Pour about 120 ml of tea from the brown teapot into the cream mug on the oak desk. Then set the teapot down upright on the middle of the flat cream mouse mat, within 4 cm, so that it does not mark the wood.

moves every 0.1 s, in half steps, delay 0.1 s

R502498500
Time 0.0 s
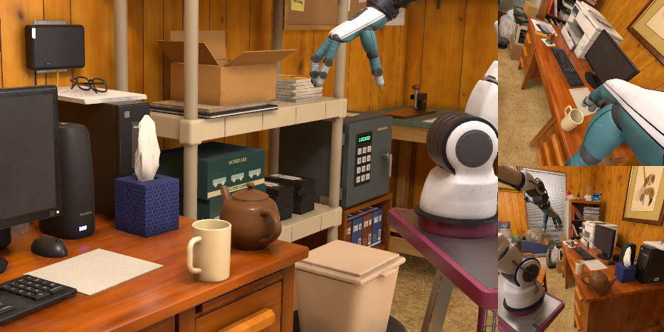C511 R547528604500600500401500487096t515488623i521606624m504606625r487607622e666471634

R494500504500498500500
R485504511500494502500
R468512523500490502500
R451518536500486502500
R439528547502482504500
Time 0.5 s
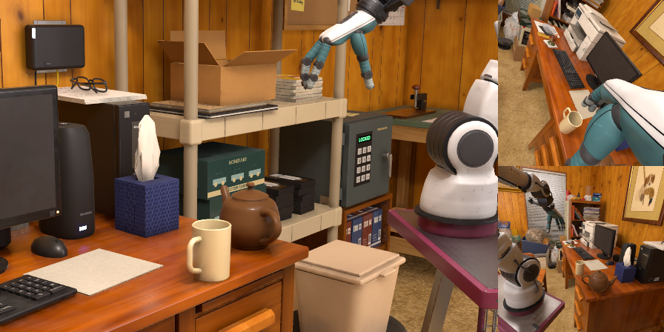C511 R539531609500600500402500480096t515488623i521606624m504606625r487607622e659467638

R434538555502480506500
R432550561500480504500
R437556563500480504500
R445564562500480506500
R452570560502480506500
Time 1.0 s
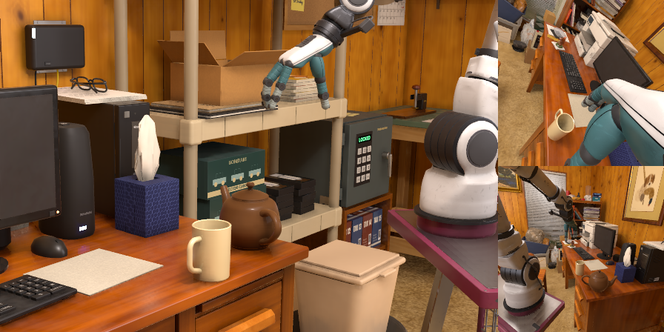C511 R523543623496600500407497463096t515488623i521606624m504606625r487607622e641460647

R462570555502482504500
R474566548500484504500e432502551
R479568546500486504500e436510561
R487570541502486504500e442520579
R491574541502484504500e445532592
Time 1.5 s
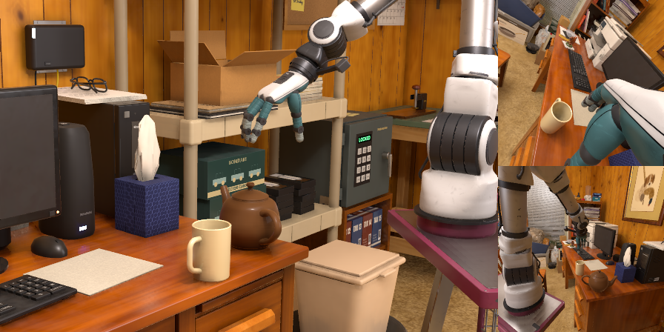C511 R514565638493600500415494447096t515488623i521606624m504606625r487607622e617461667

R499582538502482504500
R507594538502480504500
R514588529502480504500
R518576521500482504500
R519558513500486502500
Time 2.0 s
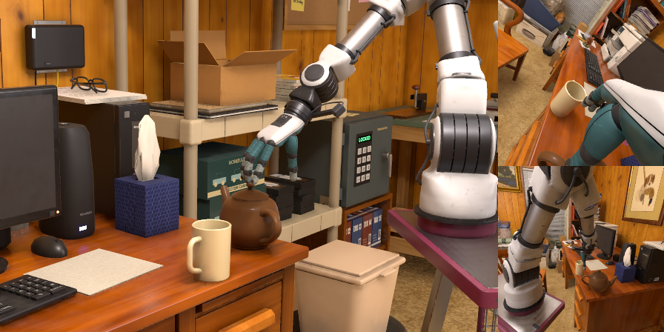C511 R515587647490599499425492434096t515488623i521606624m504606625r487607622e607473690

R515540509502490502500
R508522505
R504506502
hold
R502496498500500500500
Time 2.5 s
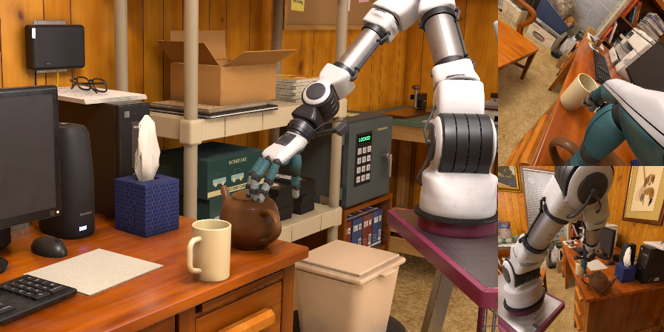C511 R517595649489599499430491430096t515488623i521606624m504606625r487607622e604481700

hold
R502504498
R502514498502500502500
R500530500
R500544500504500504500
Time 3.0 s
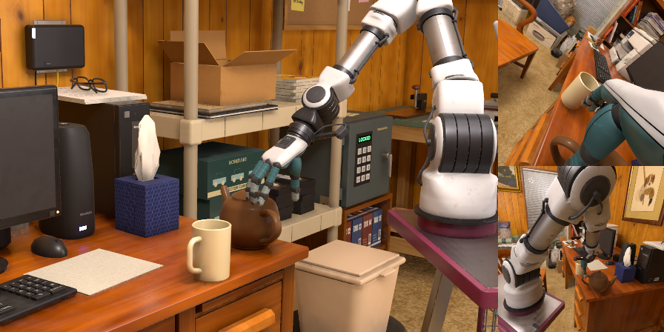C511 R517597649488599500430491430096t515488623i521606624m504606625r487607622e603482701

R500552500506500506500
R500554500506500506500
R500552500504500504500
R500546500504500504500
R502536500504500504500
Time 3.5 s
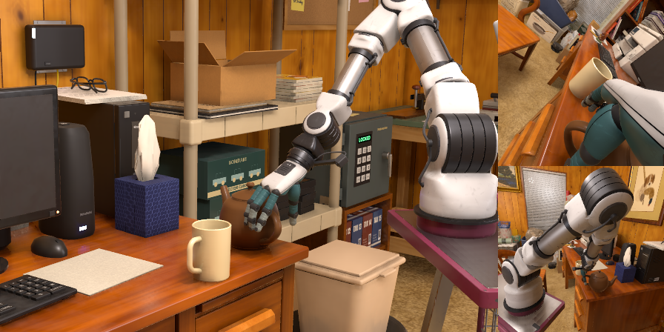C511 R516612650484599503430491429096t515488623i521606624m504606625r487607622e592492709

R502532500504500504500
R500528500
R500524500502500502500
R502514500502500502500
hold
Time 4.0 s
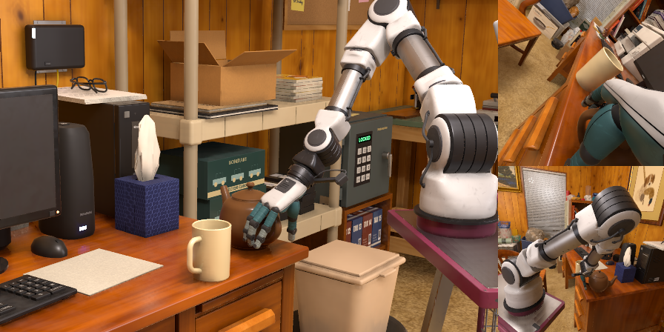C511 R515621650482598506430491429096t515488623i521606624m504606625r487607622e585500714

hold
R502498498
hold
hold
R504494498
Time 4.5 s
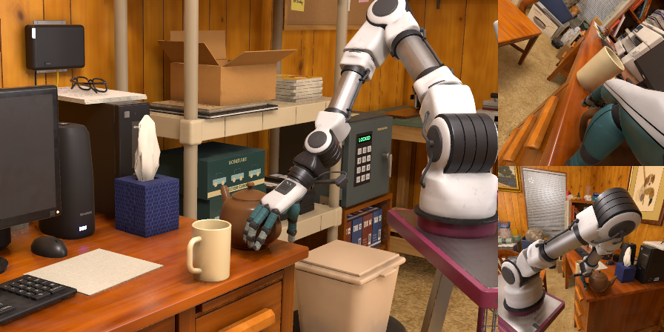C511 R515621650482598506430492429096t515488623i521606624m504606625r487607622e585500714

hold
hold
hold
Rm500498500
Ri498500500m500481499r500489501
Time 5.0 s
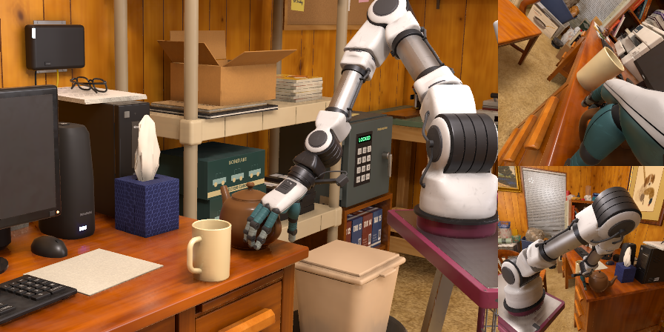C511 R516621650482598506430492429096t515488623i521606624m504606625r487607622e585500713

Ri496500500m500456485r500458494
Ri495500500m502445462r502437467
Rm502458456r503449447
Ri498500500m502482469r502477457
Rr501496479
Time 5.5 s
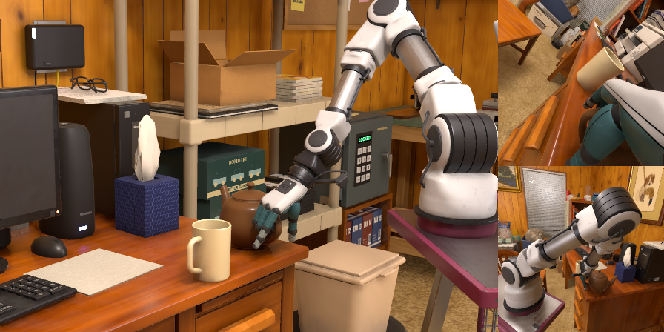C511 R516621650482598506430492429071t515488623i516604624m506544582r490540575e585500713

Rm500499494
Rt500501500i500499500m500500495r500500493
Rt500505501i500496501r500501494
Rt500506501i500495501
Rt500509501i500491501
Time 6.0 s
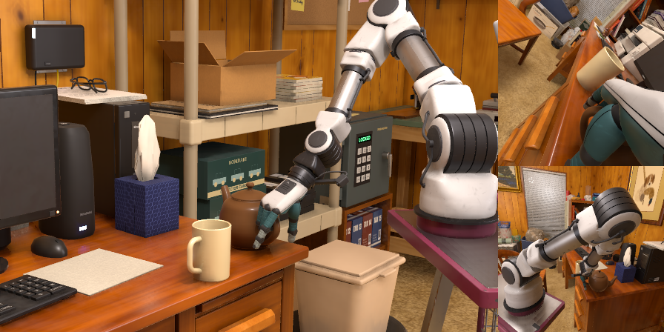C511 R516621650482598506430491429067t515491624i516603625m506544574r490540567e585500714

hold
R500496500t500506500i500494500
Rt499505500i499495500
Rt499505500i499495500
R502496498t500505500i500494500
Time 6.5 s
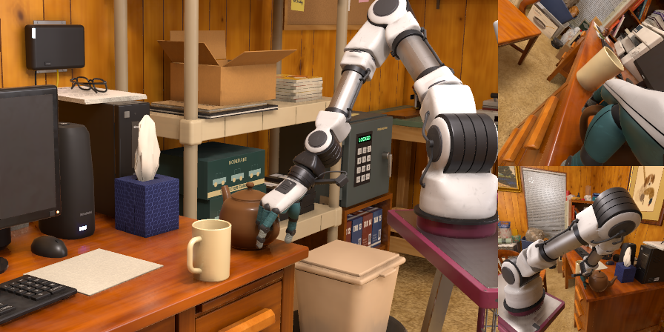C511 R515621650482598506430491429052t515501624i515592625m506544574r490540566e586500714

Rt500505500i500495500
Rt500505500i500495500
Rt500505500i500495500
Rt500504500i500495500
Rt500504500i500495500
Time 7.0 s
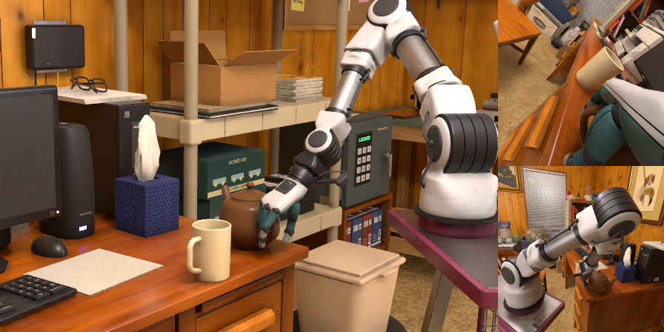C511 R516621650482598506430491429040t515508624i515583625m506544574r490540566e586500714

Rt500504500i500495500
Rt500504500i500495500
Rt500504500i500495500
Rt500504500i500495500
Rt500504500i500495500
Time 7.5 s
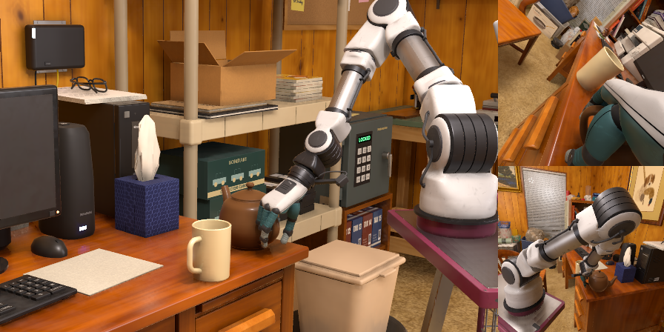C511 R516621650482598506430491429031t515514624i515576625m506544574r490540566e586500714

Rt501504500i500495500
Rt501504500i500495500
Rt500504500i500495500
Rt500504500i500495500
Rt500504500i500495500
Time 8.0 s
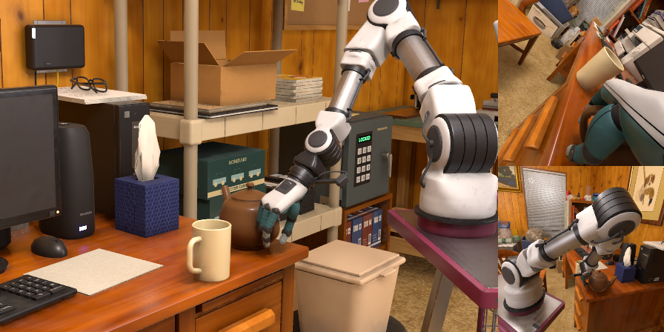C511 R516621650482598506430491429021t515520624i515569625m506544574r490540566e586500714

Rt500504500i500495500
Rt500505500i500495500
Rt500505500i500495500
Rt500505500i500499500
Rt500505500
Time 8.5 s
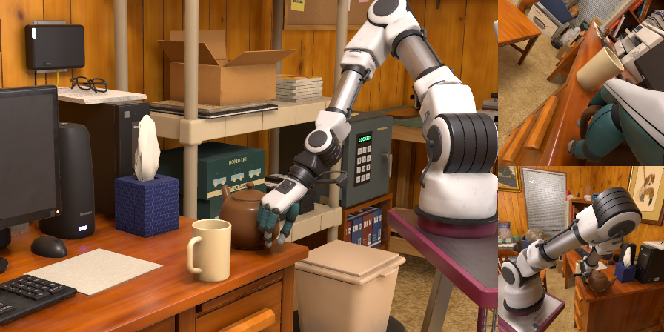C511 R515621650482598506430491429011t515527624i515564626m506544574r490540566e586500714

Rt500505500
Rt500505500
Rt500505500
Rt500505500
Rt500504500
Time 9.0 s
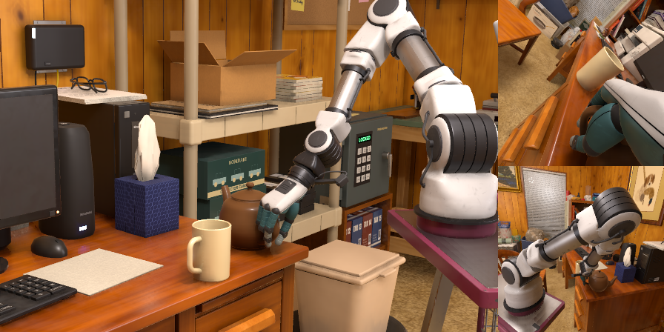C511 R515621650482598506430491429005t516534624i516564626m506544574r490540566e586500714

Rt500504500
Rt500504500
Rt499504500
Rt499505500
Rt500501499i500496499
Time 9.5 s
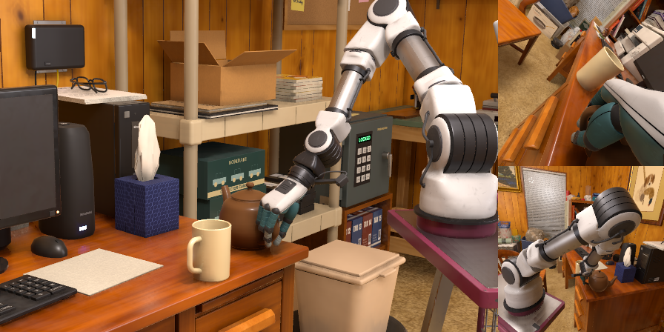C511 R515621650482598506430491429000t515539625i516564626m506544574r490540566e586500714

Rt502517492i503480493m500500498r500500498
Rt504532482i506466483m500500497r500500497
Rt505539475i508460476m500500497
Rt504534478i507468481m500500497r500500497
Rt503533479m500500497r500500497
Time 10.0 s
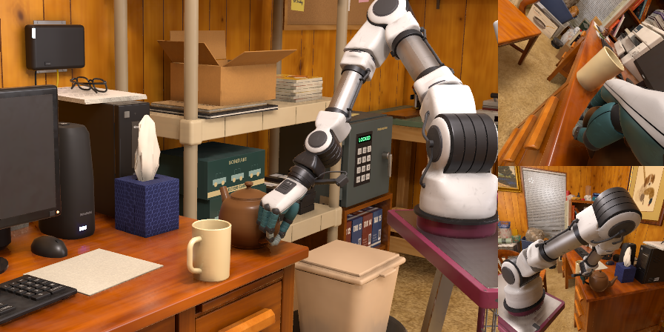C511 R516621650482598506430491429000t518547621i517554623m506544571r490540564e585500714

R502494500m500500497
R502494502m500500497r500500497
Rm500500497
Ri507468480m500500497r500501497
Rm500500497
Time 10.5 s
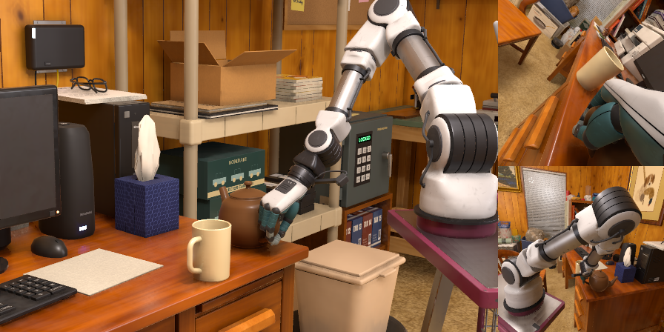C511 R516621650482598506430492429000t519548621i516555623m506544567r490539560e586500714

Rm500500497r500501498
Rm500500497r500501498
hold
Rm500501498r500501499
Rr500501499
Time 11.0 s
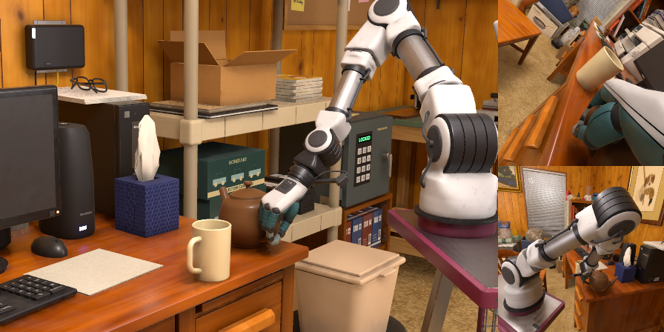C511 R516621650482598506430492429000t519548621i516555623m506543564r490541557e586500714

hold
Rr500501499
Rm500501499
Rr500502499
hold
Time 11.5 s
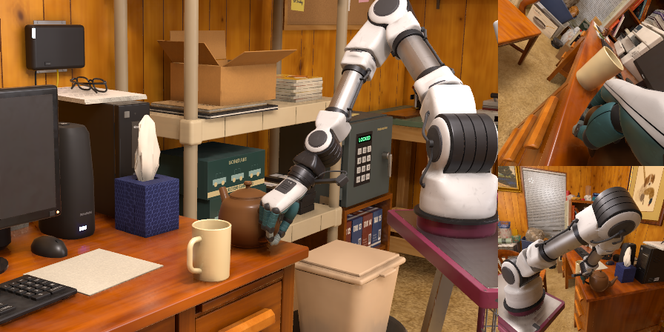C511 R516621650482598506430491429000t519548621i516555623m506544563r490541556e586500714

hold
hold
R502494500r499501499
R502492500
hold
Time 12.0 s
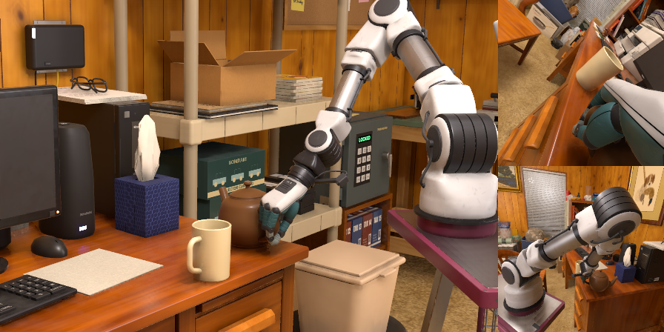C511 R516621651482598506430491429000t519548621i516555623m506544563r490542556e586500714

hold
hold
R498492500504500504500
R494486504506500506500
R490484507508498505500
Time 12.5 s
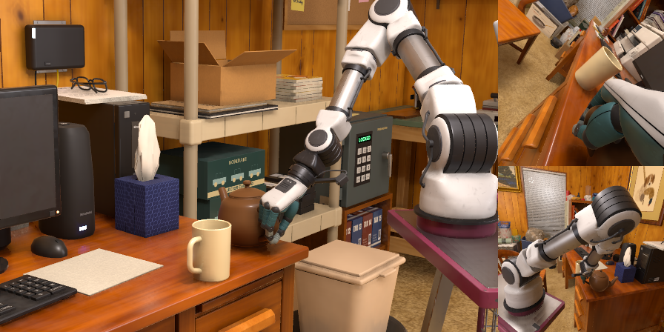C511 R515620651480598508430491429000t522551620i517555623m506544563r490542556e586499713

R489484509509498507500t499528481
R489484509509500507500t498527482
R489482511511500509500
R487482509511500509500e501488492
R489482509511500507500
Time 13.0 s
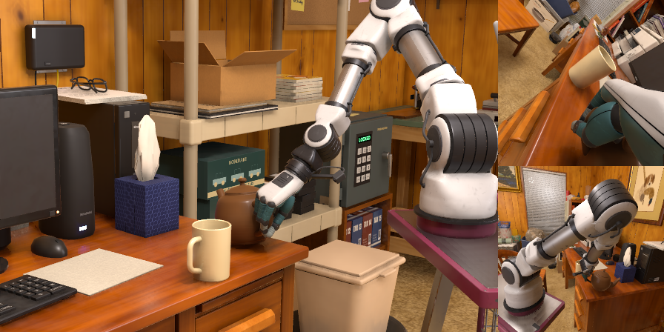C511 R511616654474596514431492428000t524552619i517555623m506544563r490542556e587495710

R489484509511500507500
R489482509511500509500
R491480509511500511500t497526483
R490480507511498511500t496525483
R494474504513498509500t494522485i506468481
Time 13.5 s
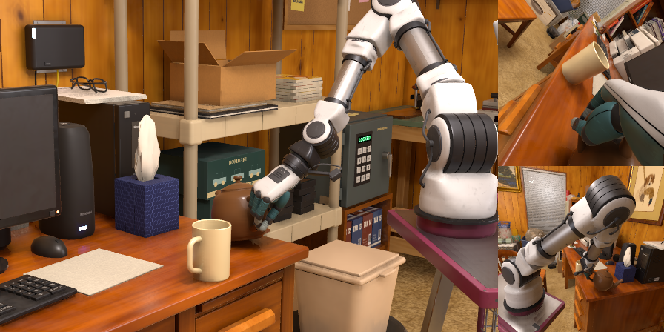C511 R508614657469593519432493427000t527556618i517555623m506544563r490542556e587494709

R496468504515496509500
R500464500515490509500
R504464498515486511500
R506460498517486511500
R506458498517486511500t494522485
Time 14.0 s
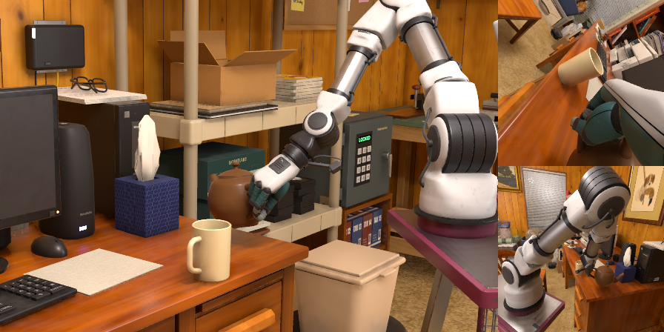C511 R507607657463590523438495422000t527556618i518555623m507544563r490542556e591489706

R506458496515484509500
R506462496513486509500
R506468498511490507500
R504476498508492505500
R502484498508496505500
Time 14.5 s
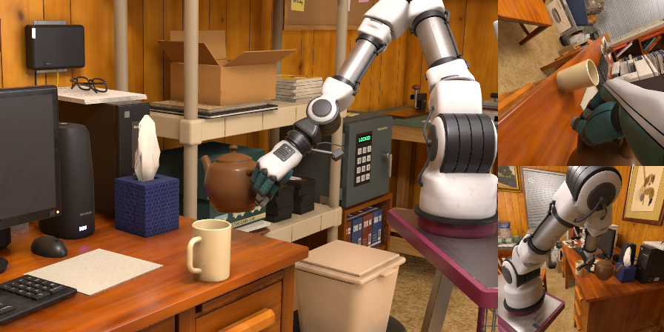C511 R507599657457587525448498415000t527556618i518555623m507544563r490542556e598484703

hold
Rt493522485
R504492500
hold
R504490498507500508500
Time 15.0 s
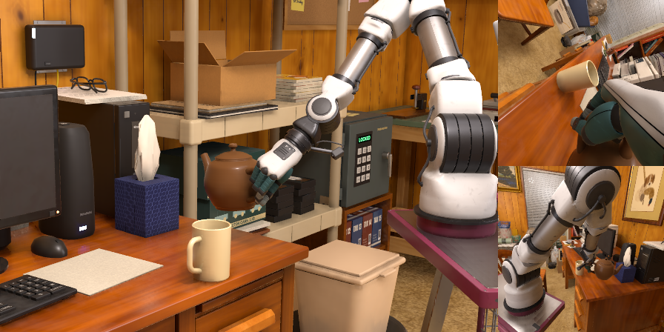C511 R507599657456586525449499414000t527556618i518555623m507544563r490542556e598484702

R506488498507498508500
R510484497506494506500
R516480495506490504500
R522474494506486506500
R530468494504480506500t493523484
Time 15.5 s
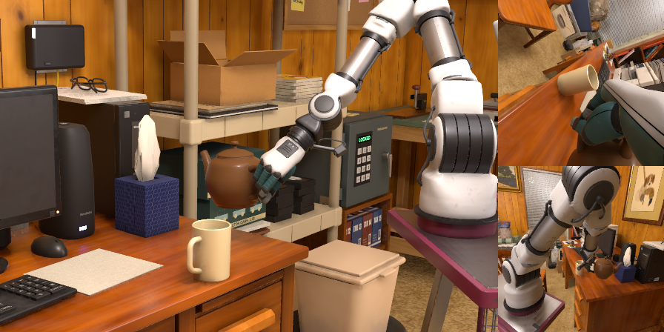C511 R509597656454586523453499412000t527556618i518555623m507544563r490542556e601484703

R533464491504474504500
R537462491504472504500
R539462491504470504500
R544462493504466506500
R542466493504464506500e553548532
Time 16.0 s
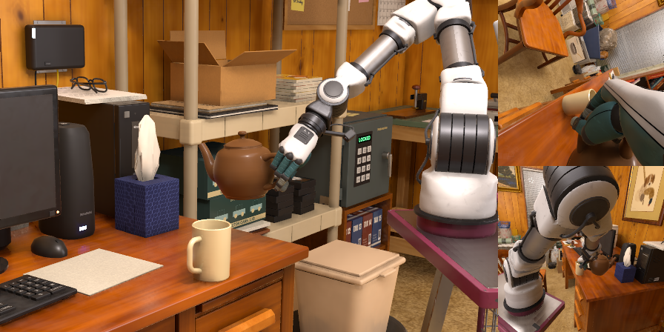C511 R519589654450586509480499402000t527556617i518555623m507544563r490542556e621493711

R540470493504464506500e540548531
R538476493504466506500e530546528
R538480495504466506500e524542524
R536482495502466506500e516542525
R534486493502466506500e510542523
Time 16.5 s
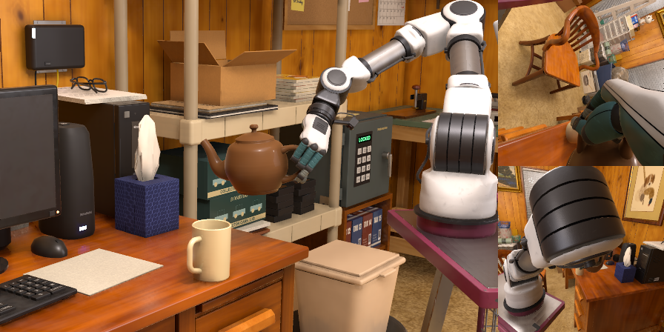C511 R528585652450587495510500400000t527556617i518555623m507544563r490542556e629502717

R532488494502466506500e502540522
R530490494502466504500e496536520
R528492494502466504500e487532519
R523494492502466502500e477524518
R519496493502468498500e467518515
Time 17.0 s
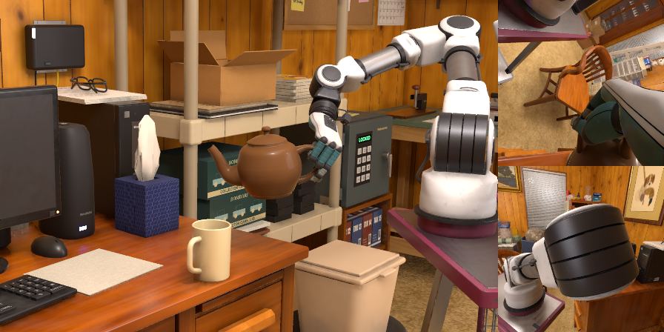C511 R536584650457588480543500410000t527556617i518555623m507544563r490542556e626512723

R517498491502468496500e457510511
R513498489504470494500e446504508
R509498489503474492500e444502506
R507498491503476492500e446502504
R505498492504480494500e452502502
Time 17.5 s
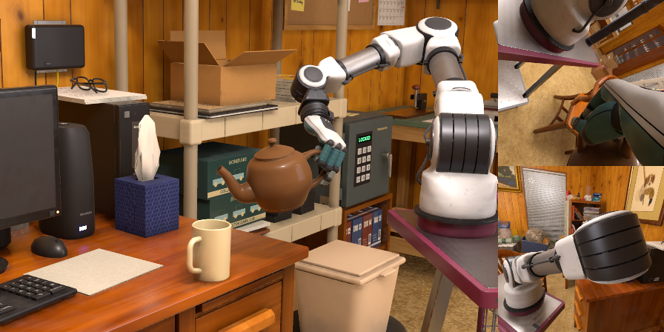C511 R539586648475593474565496424000t527556617i518555623m507544563r490542556e612512724

R506496494502484496500e464504501
R506494494500488498500e474506502
R506494496498490502500e484506503
R504494498496494504500e494506502
R504492498494498506500e502506504
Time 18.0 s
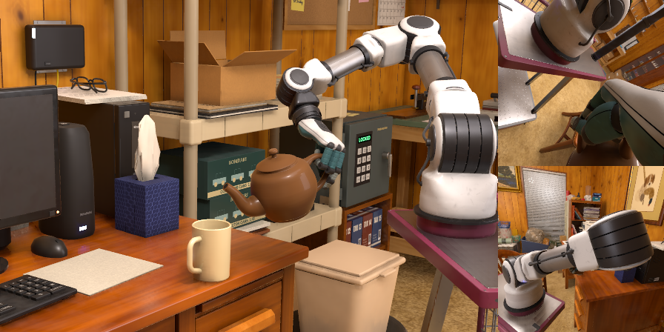C511 R540587647485595473573493432000t527556617i518555623m507544563r490542556e603512724

R504490498493500509500e508506503
Rt492523484
R502490500495502508500
R502492500
R502488498496500502500
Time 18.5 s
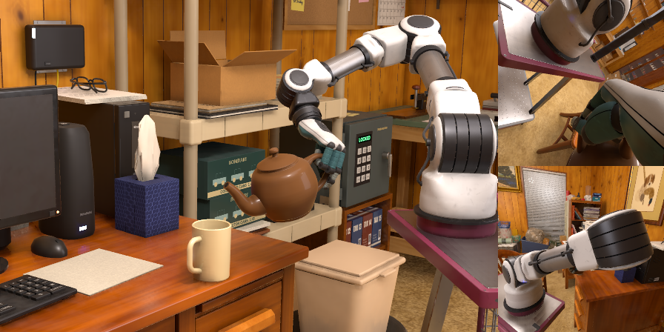C511 R540587647484594471573492432000t527556617i518555623m507544563r490542556e604512724

R502480494500500496500
R499476492505500492500
R497474492507500487500
R494470494507500483500
R490464495509500483500
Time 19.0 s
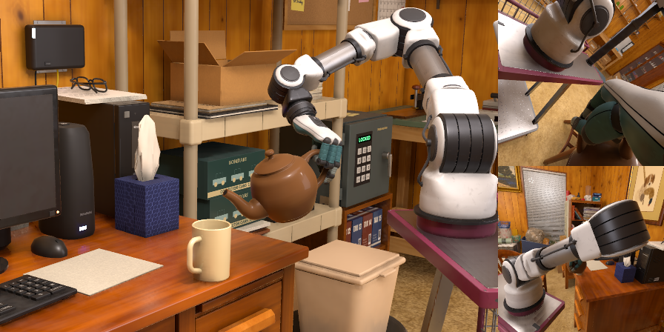C511 R540584646496597477571486431000t527556617i518555623m507544563r490542556e598508721

R489462493509500483500
R489462491507500485500
R489464493505500488500
R491466493505500492500
R494474494502500498500
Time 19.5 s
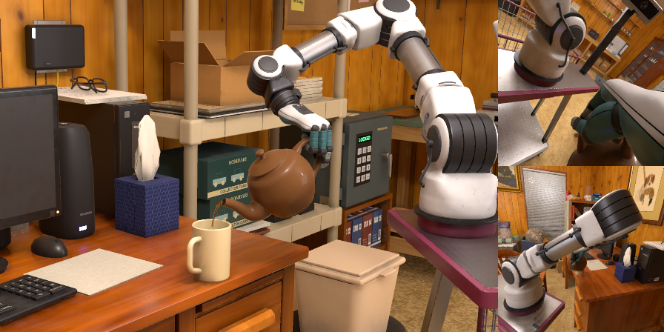C511 R537575645517598487568479429000t527556617i518555623m507544563r490542556e585500713

R498480496500500500500
R500486498
hold
hold
Rt492523483
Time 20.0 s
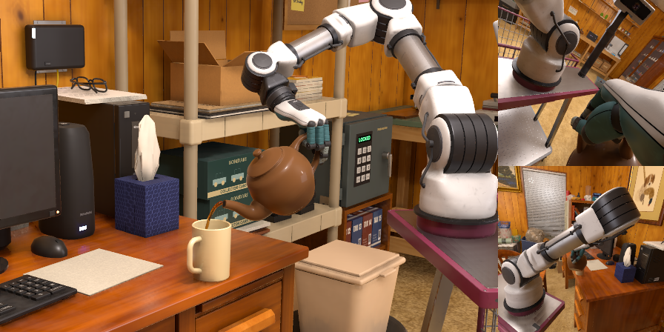C511 R537574644519597489567478429000t527556617i517554623m507544563r490542556e583499712

hold
hold
R500490498
hold
hold
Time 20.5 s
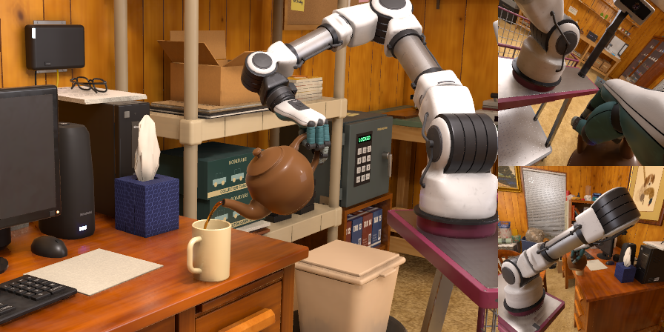C511 R537574644519597489567478429000t527557617i517554623m507544563r490541556e583499712

hold
hold
hold
hold
hold
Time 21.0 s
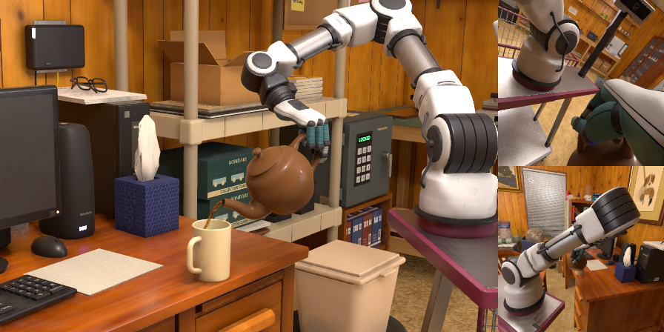C511 R537574644519597488567478429000t527557617i517554623m507544563r490541556e583499712

R502490498
hold
R502490498498500504500
Rt491523484
hold
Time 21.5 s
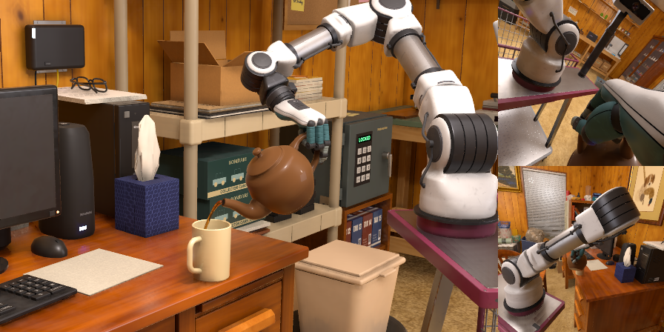C511 R537574644520597489567478429000t527557617i517554623m507544563r490541556e583499712

Ri505469481
hold
R500490498t491523483
hold
hold
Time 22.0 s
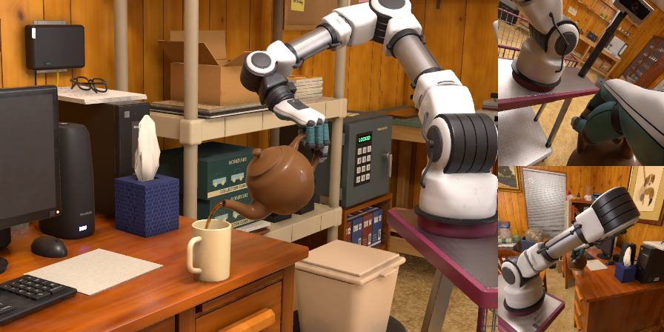C511 R536573644520597489567478429000t527557617i518554623m507544563r490542556e583499712

hold
hold
hold
hold
hold
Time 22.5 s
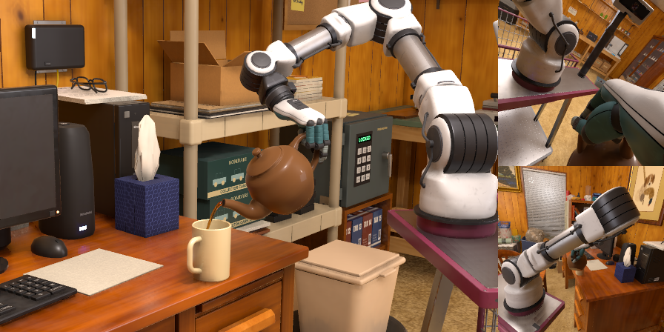C511 R536573644520597489567478429000t527557617i518554623m507544563r490542556e583499712

hold
hold
hold
R500490498
hold
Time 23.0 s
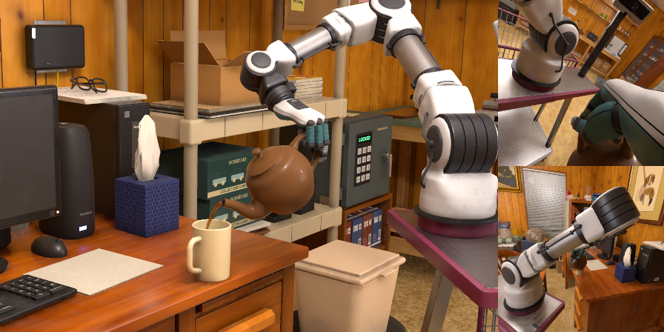C511 R536573644520597489567478429000t527557617i518554623m507544563r490542556e583499712

hold
hold
R504496500497500508500
R508506501493500513500
R514518505490500521500e527514518
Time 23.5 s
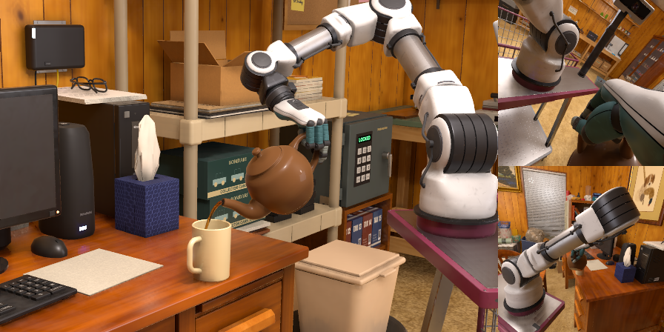C511 R537574644519598489567479429000t527557617i518554623m507544563r490541556e583499712

R519530507484500529500
R521530508482500533500
R519526509483500535500
R514522505484500533500
R512516503484500529500
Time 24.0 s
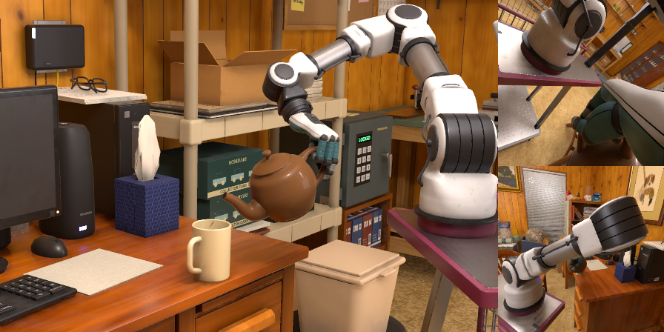C511 R540584646496597477571486431000t527557617i518554623m507544563r490541556e595506720

R508508501488500525500
R506502502492500521500
R504498500493500515500
R504494500
hold
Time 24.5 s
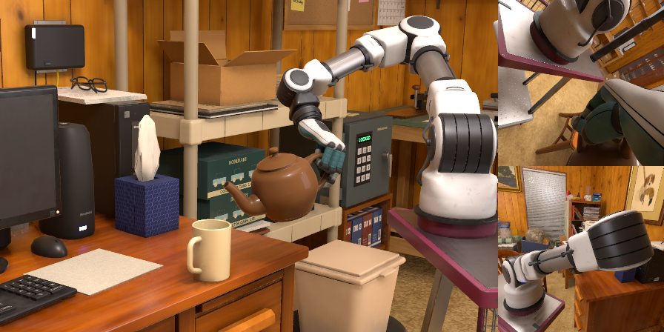C511 R540587646484594471573492432000t527557617i518555623m507544563r490542556e604512724

hold
Rt490523483
hold
hold
hold
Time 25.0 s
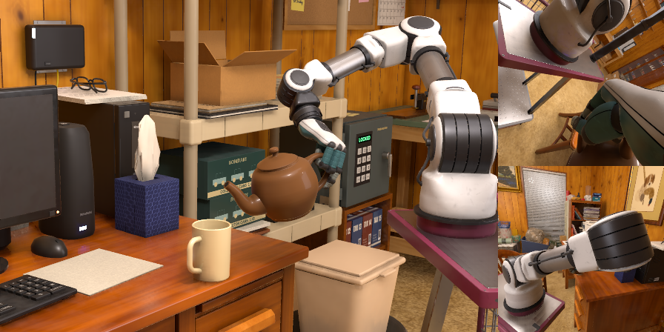C511 R541587646484594471573491432000t527557617i518555623m507544563r490542556e604512724

R502494498i505469482
hold
hold
Ri505468481
R502490500
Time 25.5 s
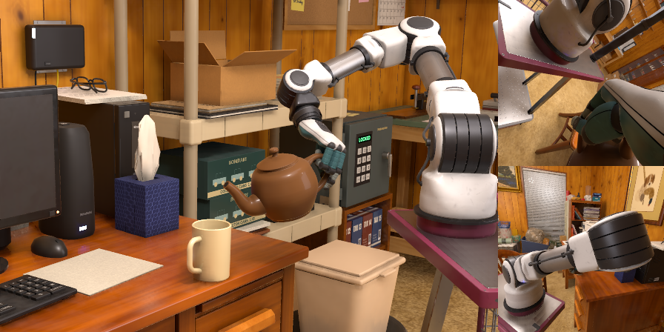C511 R541587646484594471573491432000t527557617i518555624m507544563r490541556e604512724

R494486494497500508500
R483480487495502512500
R470472480493504517500
R462466477493506519500
R445464468494506521500
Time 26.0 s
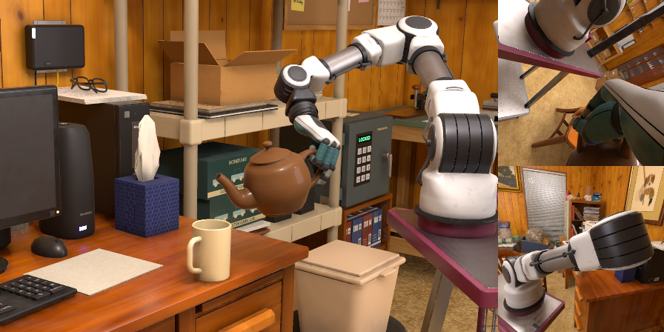C511 R534583642477592470571495430000t527557617i518555624m507544563r490542556e601512724

R435466461492506521500e455492491
R427476457491508519500e441494488
R420486454493510519500e431504489
R416492454495510516500e425510488
R416494454493510515500e423512484
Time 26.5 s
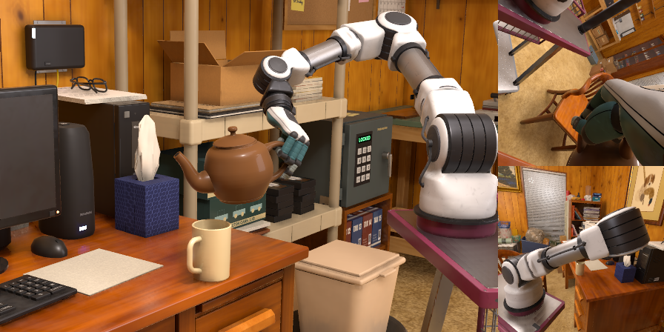C511 R515580632466589469567500426000t527557617i518555624m507544563r490542556e588510721

R414494456493510515500e424512480
R413496458495510514500e424514478
R413496462495510512500e426514474
R413498464495510512500e428516471
R415498468497510512500e434516471
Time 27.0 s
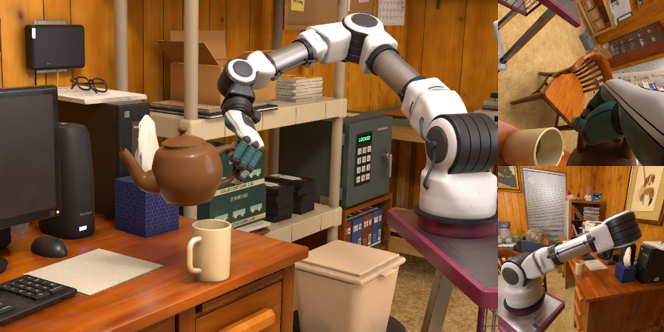C511 R490580621459586470561501421000t527557617i518555624m507544563r490542556e567511714

R420498470497510510500e438516471
R432496475497508510500e448516474
R444496480499508510500e458514479
R463494487499506510500t489523483e473512486
R477492492e481508491
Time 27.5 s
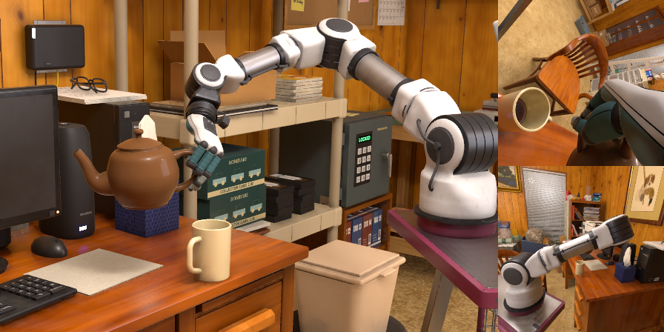C511 R470582614455585472554502416000t527557617i518555624m507544563r490542556e550515705

R490492497e492506497
Re498504500
R502492500
hold
R502492500
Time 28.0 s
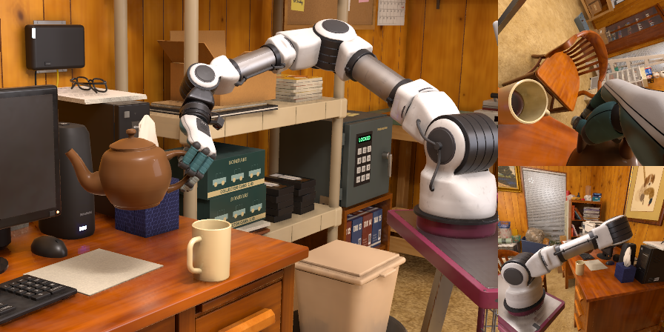C511 R468582614454585473554502416000t527557617i518555624m507544563r490542556e549515704

R496500502
R488508507499500508500
R479520512
R471528516499502508500
R461540521497502508500
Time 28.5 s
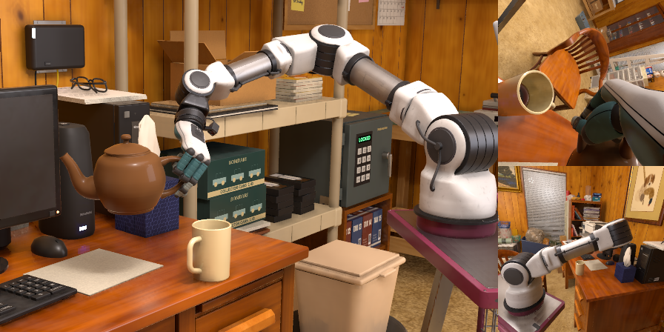C511 R463588616453584473554502416000t527557617i518555624m507544563r490542556e546520705

R456544523
R452550526497500508500
R452552524
R459548521499500510500e473534488
R467546519e477520484
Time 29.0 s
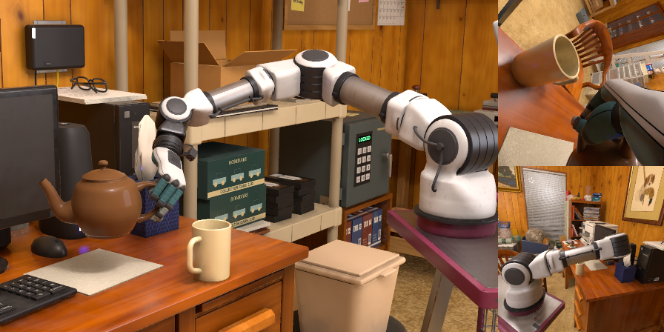C511 R451602622452583471554501416000t527557617i518555624m507544563r490542556e539533704

R477544514499502510500e481516485
R483548511e483524491
R489542509499502510500e488528495
R494534504e490524497
R498526502499500508500e492514495
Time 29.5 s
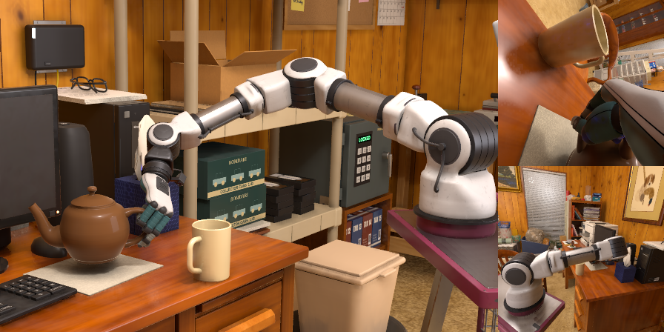C511 R444616626450582471553502415000t527557617i518555624m507544563r490542556e534538701

R502518500
R504510500
R504506500
R502500500
hold
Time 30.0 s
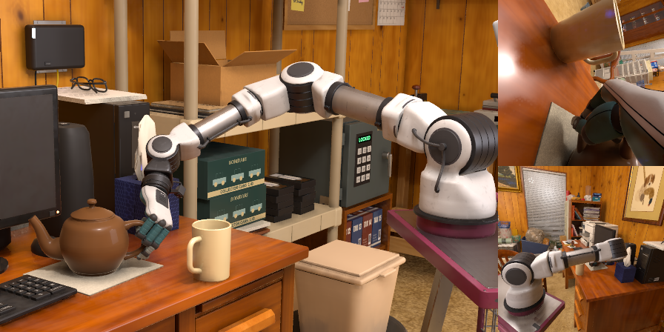C511 R444622626450582471553503415000t527557617i518555624m507544563r490542556e532540700

R502494500
hold
R502498498500500500500t490521486i504473485
Rt488515491i502482492m500499503r500501501
Rt490493504i500504502m499499522r500496510
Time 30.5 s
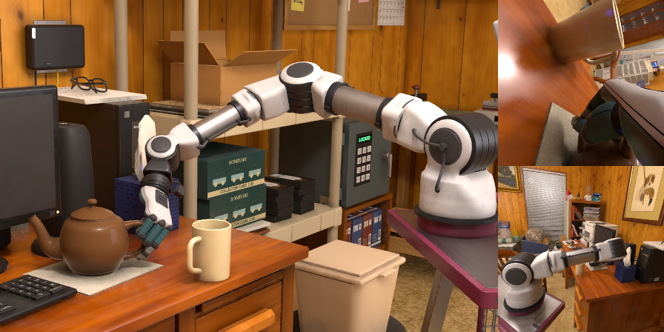C511 R444622626451583471553502415000t527557617i517554623m507544563r490542556e532541699

Rt488461511i501530505m498516550r499503544
Rt489437507i502540502m497548557r496541564
Rt492447504i501535499m498565541r493562554
Rt498469497i503522496m499553516r497561522
Rt498483496i502512498m502539504r501548504
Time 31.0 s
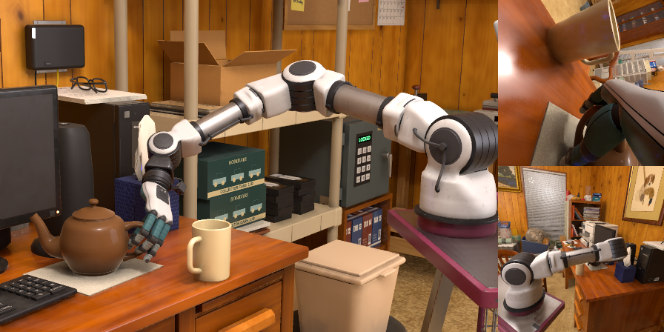C511 R444622626450581471553502415084t517498626i519598626m503597626r485591624e533541700

Rm501511499r503516497
Rm500502500
Ri500502499m500498500
R506488502
R512476505m500499500
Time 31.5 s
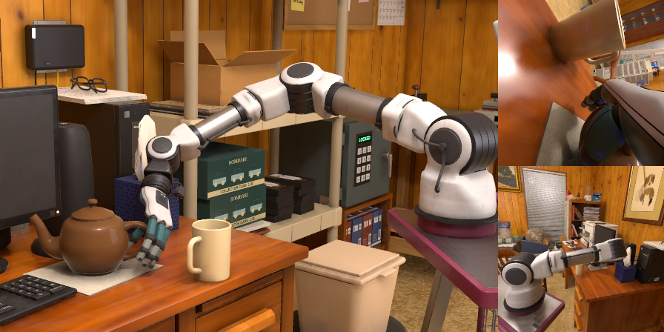C511 R444621626450582471553503415096t515488623i521605624m504607625r488607622e533540700

R517462509
R521452510
R525446510
R523442510e525460510
R519438509e522456504
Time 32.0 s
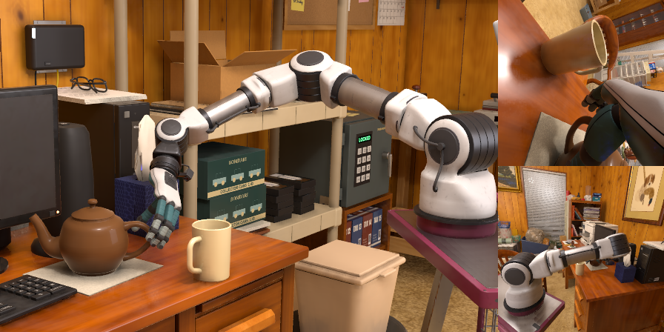C511 R450609629450581471553503415096t515488623i521606624m504607625r488607622e539531703

R515428507
R512416505
R510410503
R510416503
R508426501e517460493
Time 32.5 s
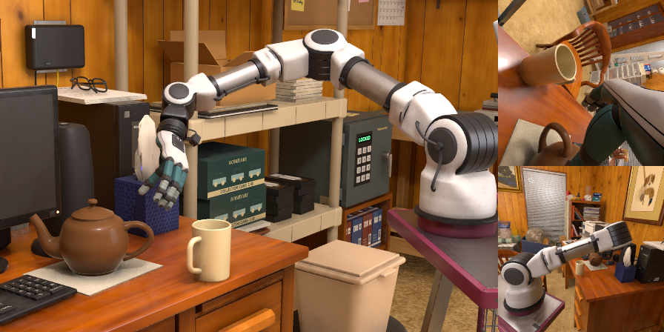C511 R453589631450582471553503415096t515488623i521606624m504607625r488607622e545519704

R506440502
R504460500
R504476500
hold
hold
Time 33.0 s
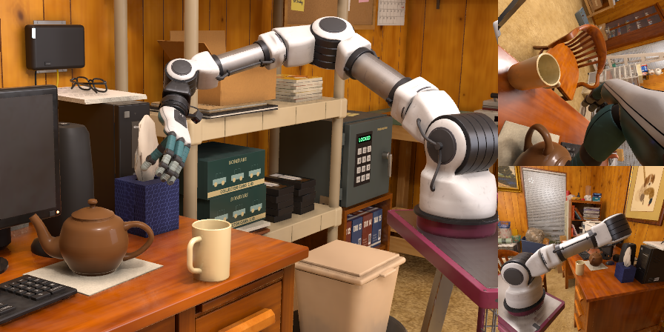C511 R453579631450582471553503415096t515488623i521606624m504607625r488607622e548514703

hold
hold
hold
hold
hold
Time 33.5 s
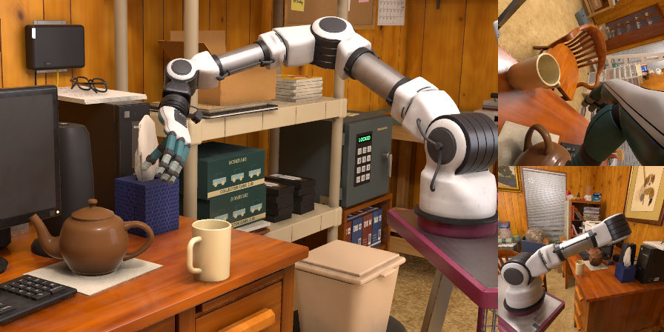C511 R453580631450582471553503415096t515488623i521606624m504607625r488607622e548514703

hold
hold
hold
hold
hold
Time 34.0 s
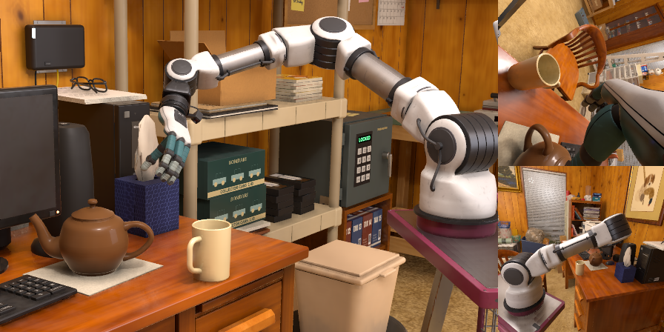C511 R453580631450582471553503415096t515488623i521606624m504607625r488607622e548514703

hold
hold
hold
hold
hold
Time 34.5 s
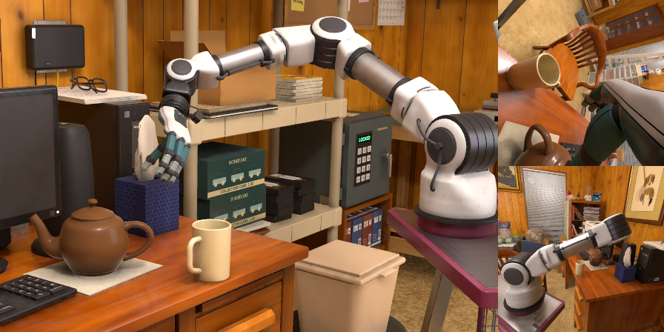C511 R453580631450582471553503415096t515488623i521606624m504607625r488607622e548514703

hold
hold
hold
hold
hold
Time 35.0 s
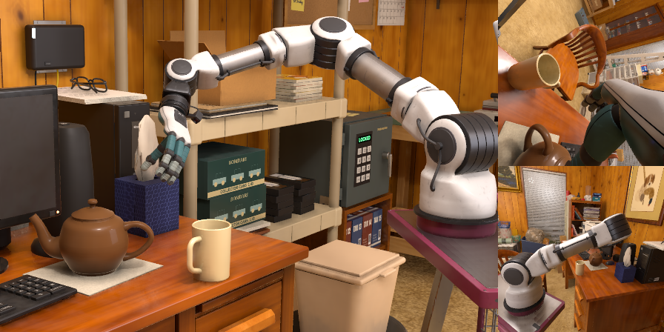C511 R453580631450582471553503415096t515488623i521606624m504607625r488607622e548514703

hold
hold
hold
hold
hold
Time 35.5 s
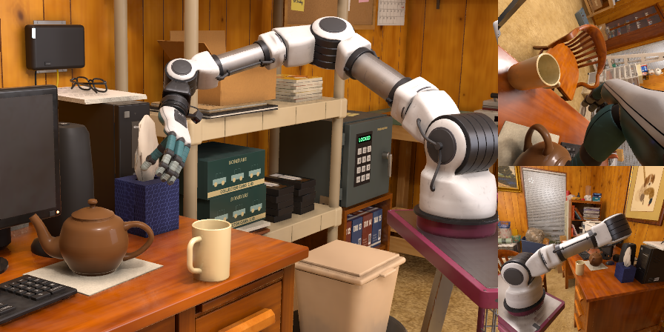C511 R453580631450582471553503415096t515488623i521606624m504607625r488607622e548514703

hold
hold
hold
hold
hold
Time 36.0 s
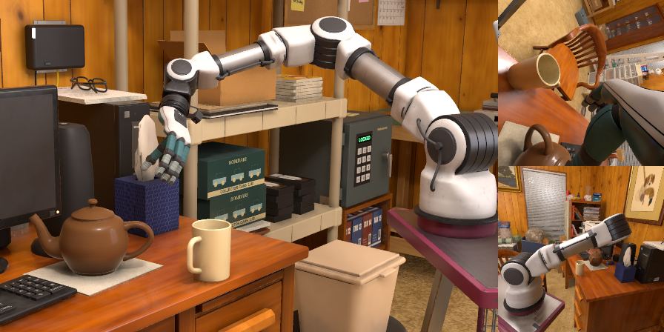C511 R453580631450582471553503415096t515488623i521606624m504607625r488607622e548514703

hold
hold
hold
hold
hold
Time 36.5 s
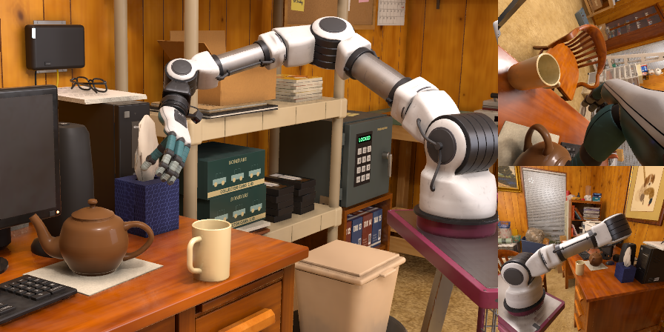C511 R453580631450582471553503415096t515488623i521606624m504607625r488607622e548514703

hold
hold
hold
hold
hold
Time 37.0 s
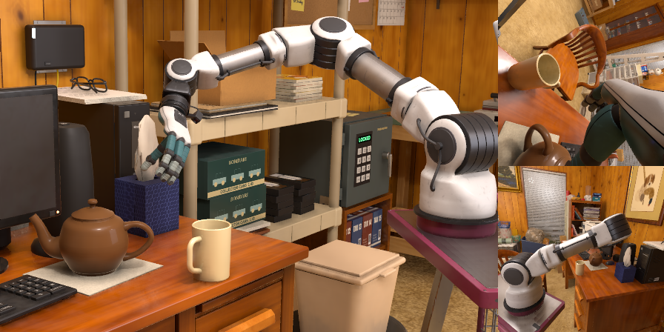C511 R453580631450582471553503415096t515488623i521606624m504607625r488607622e548514703

done
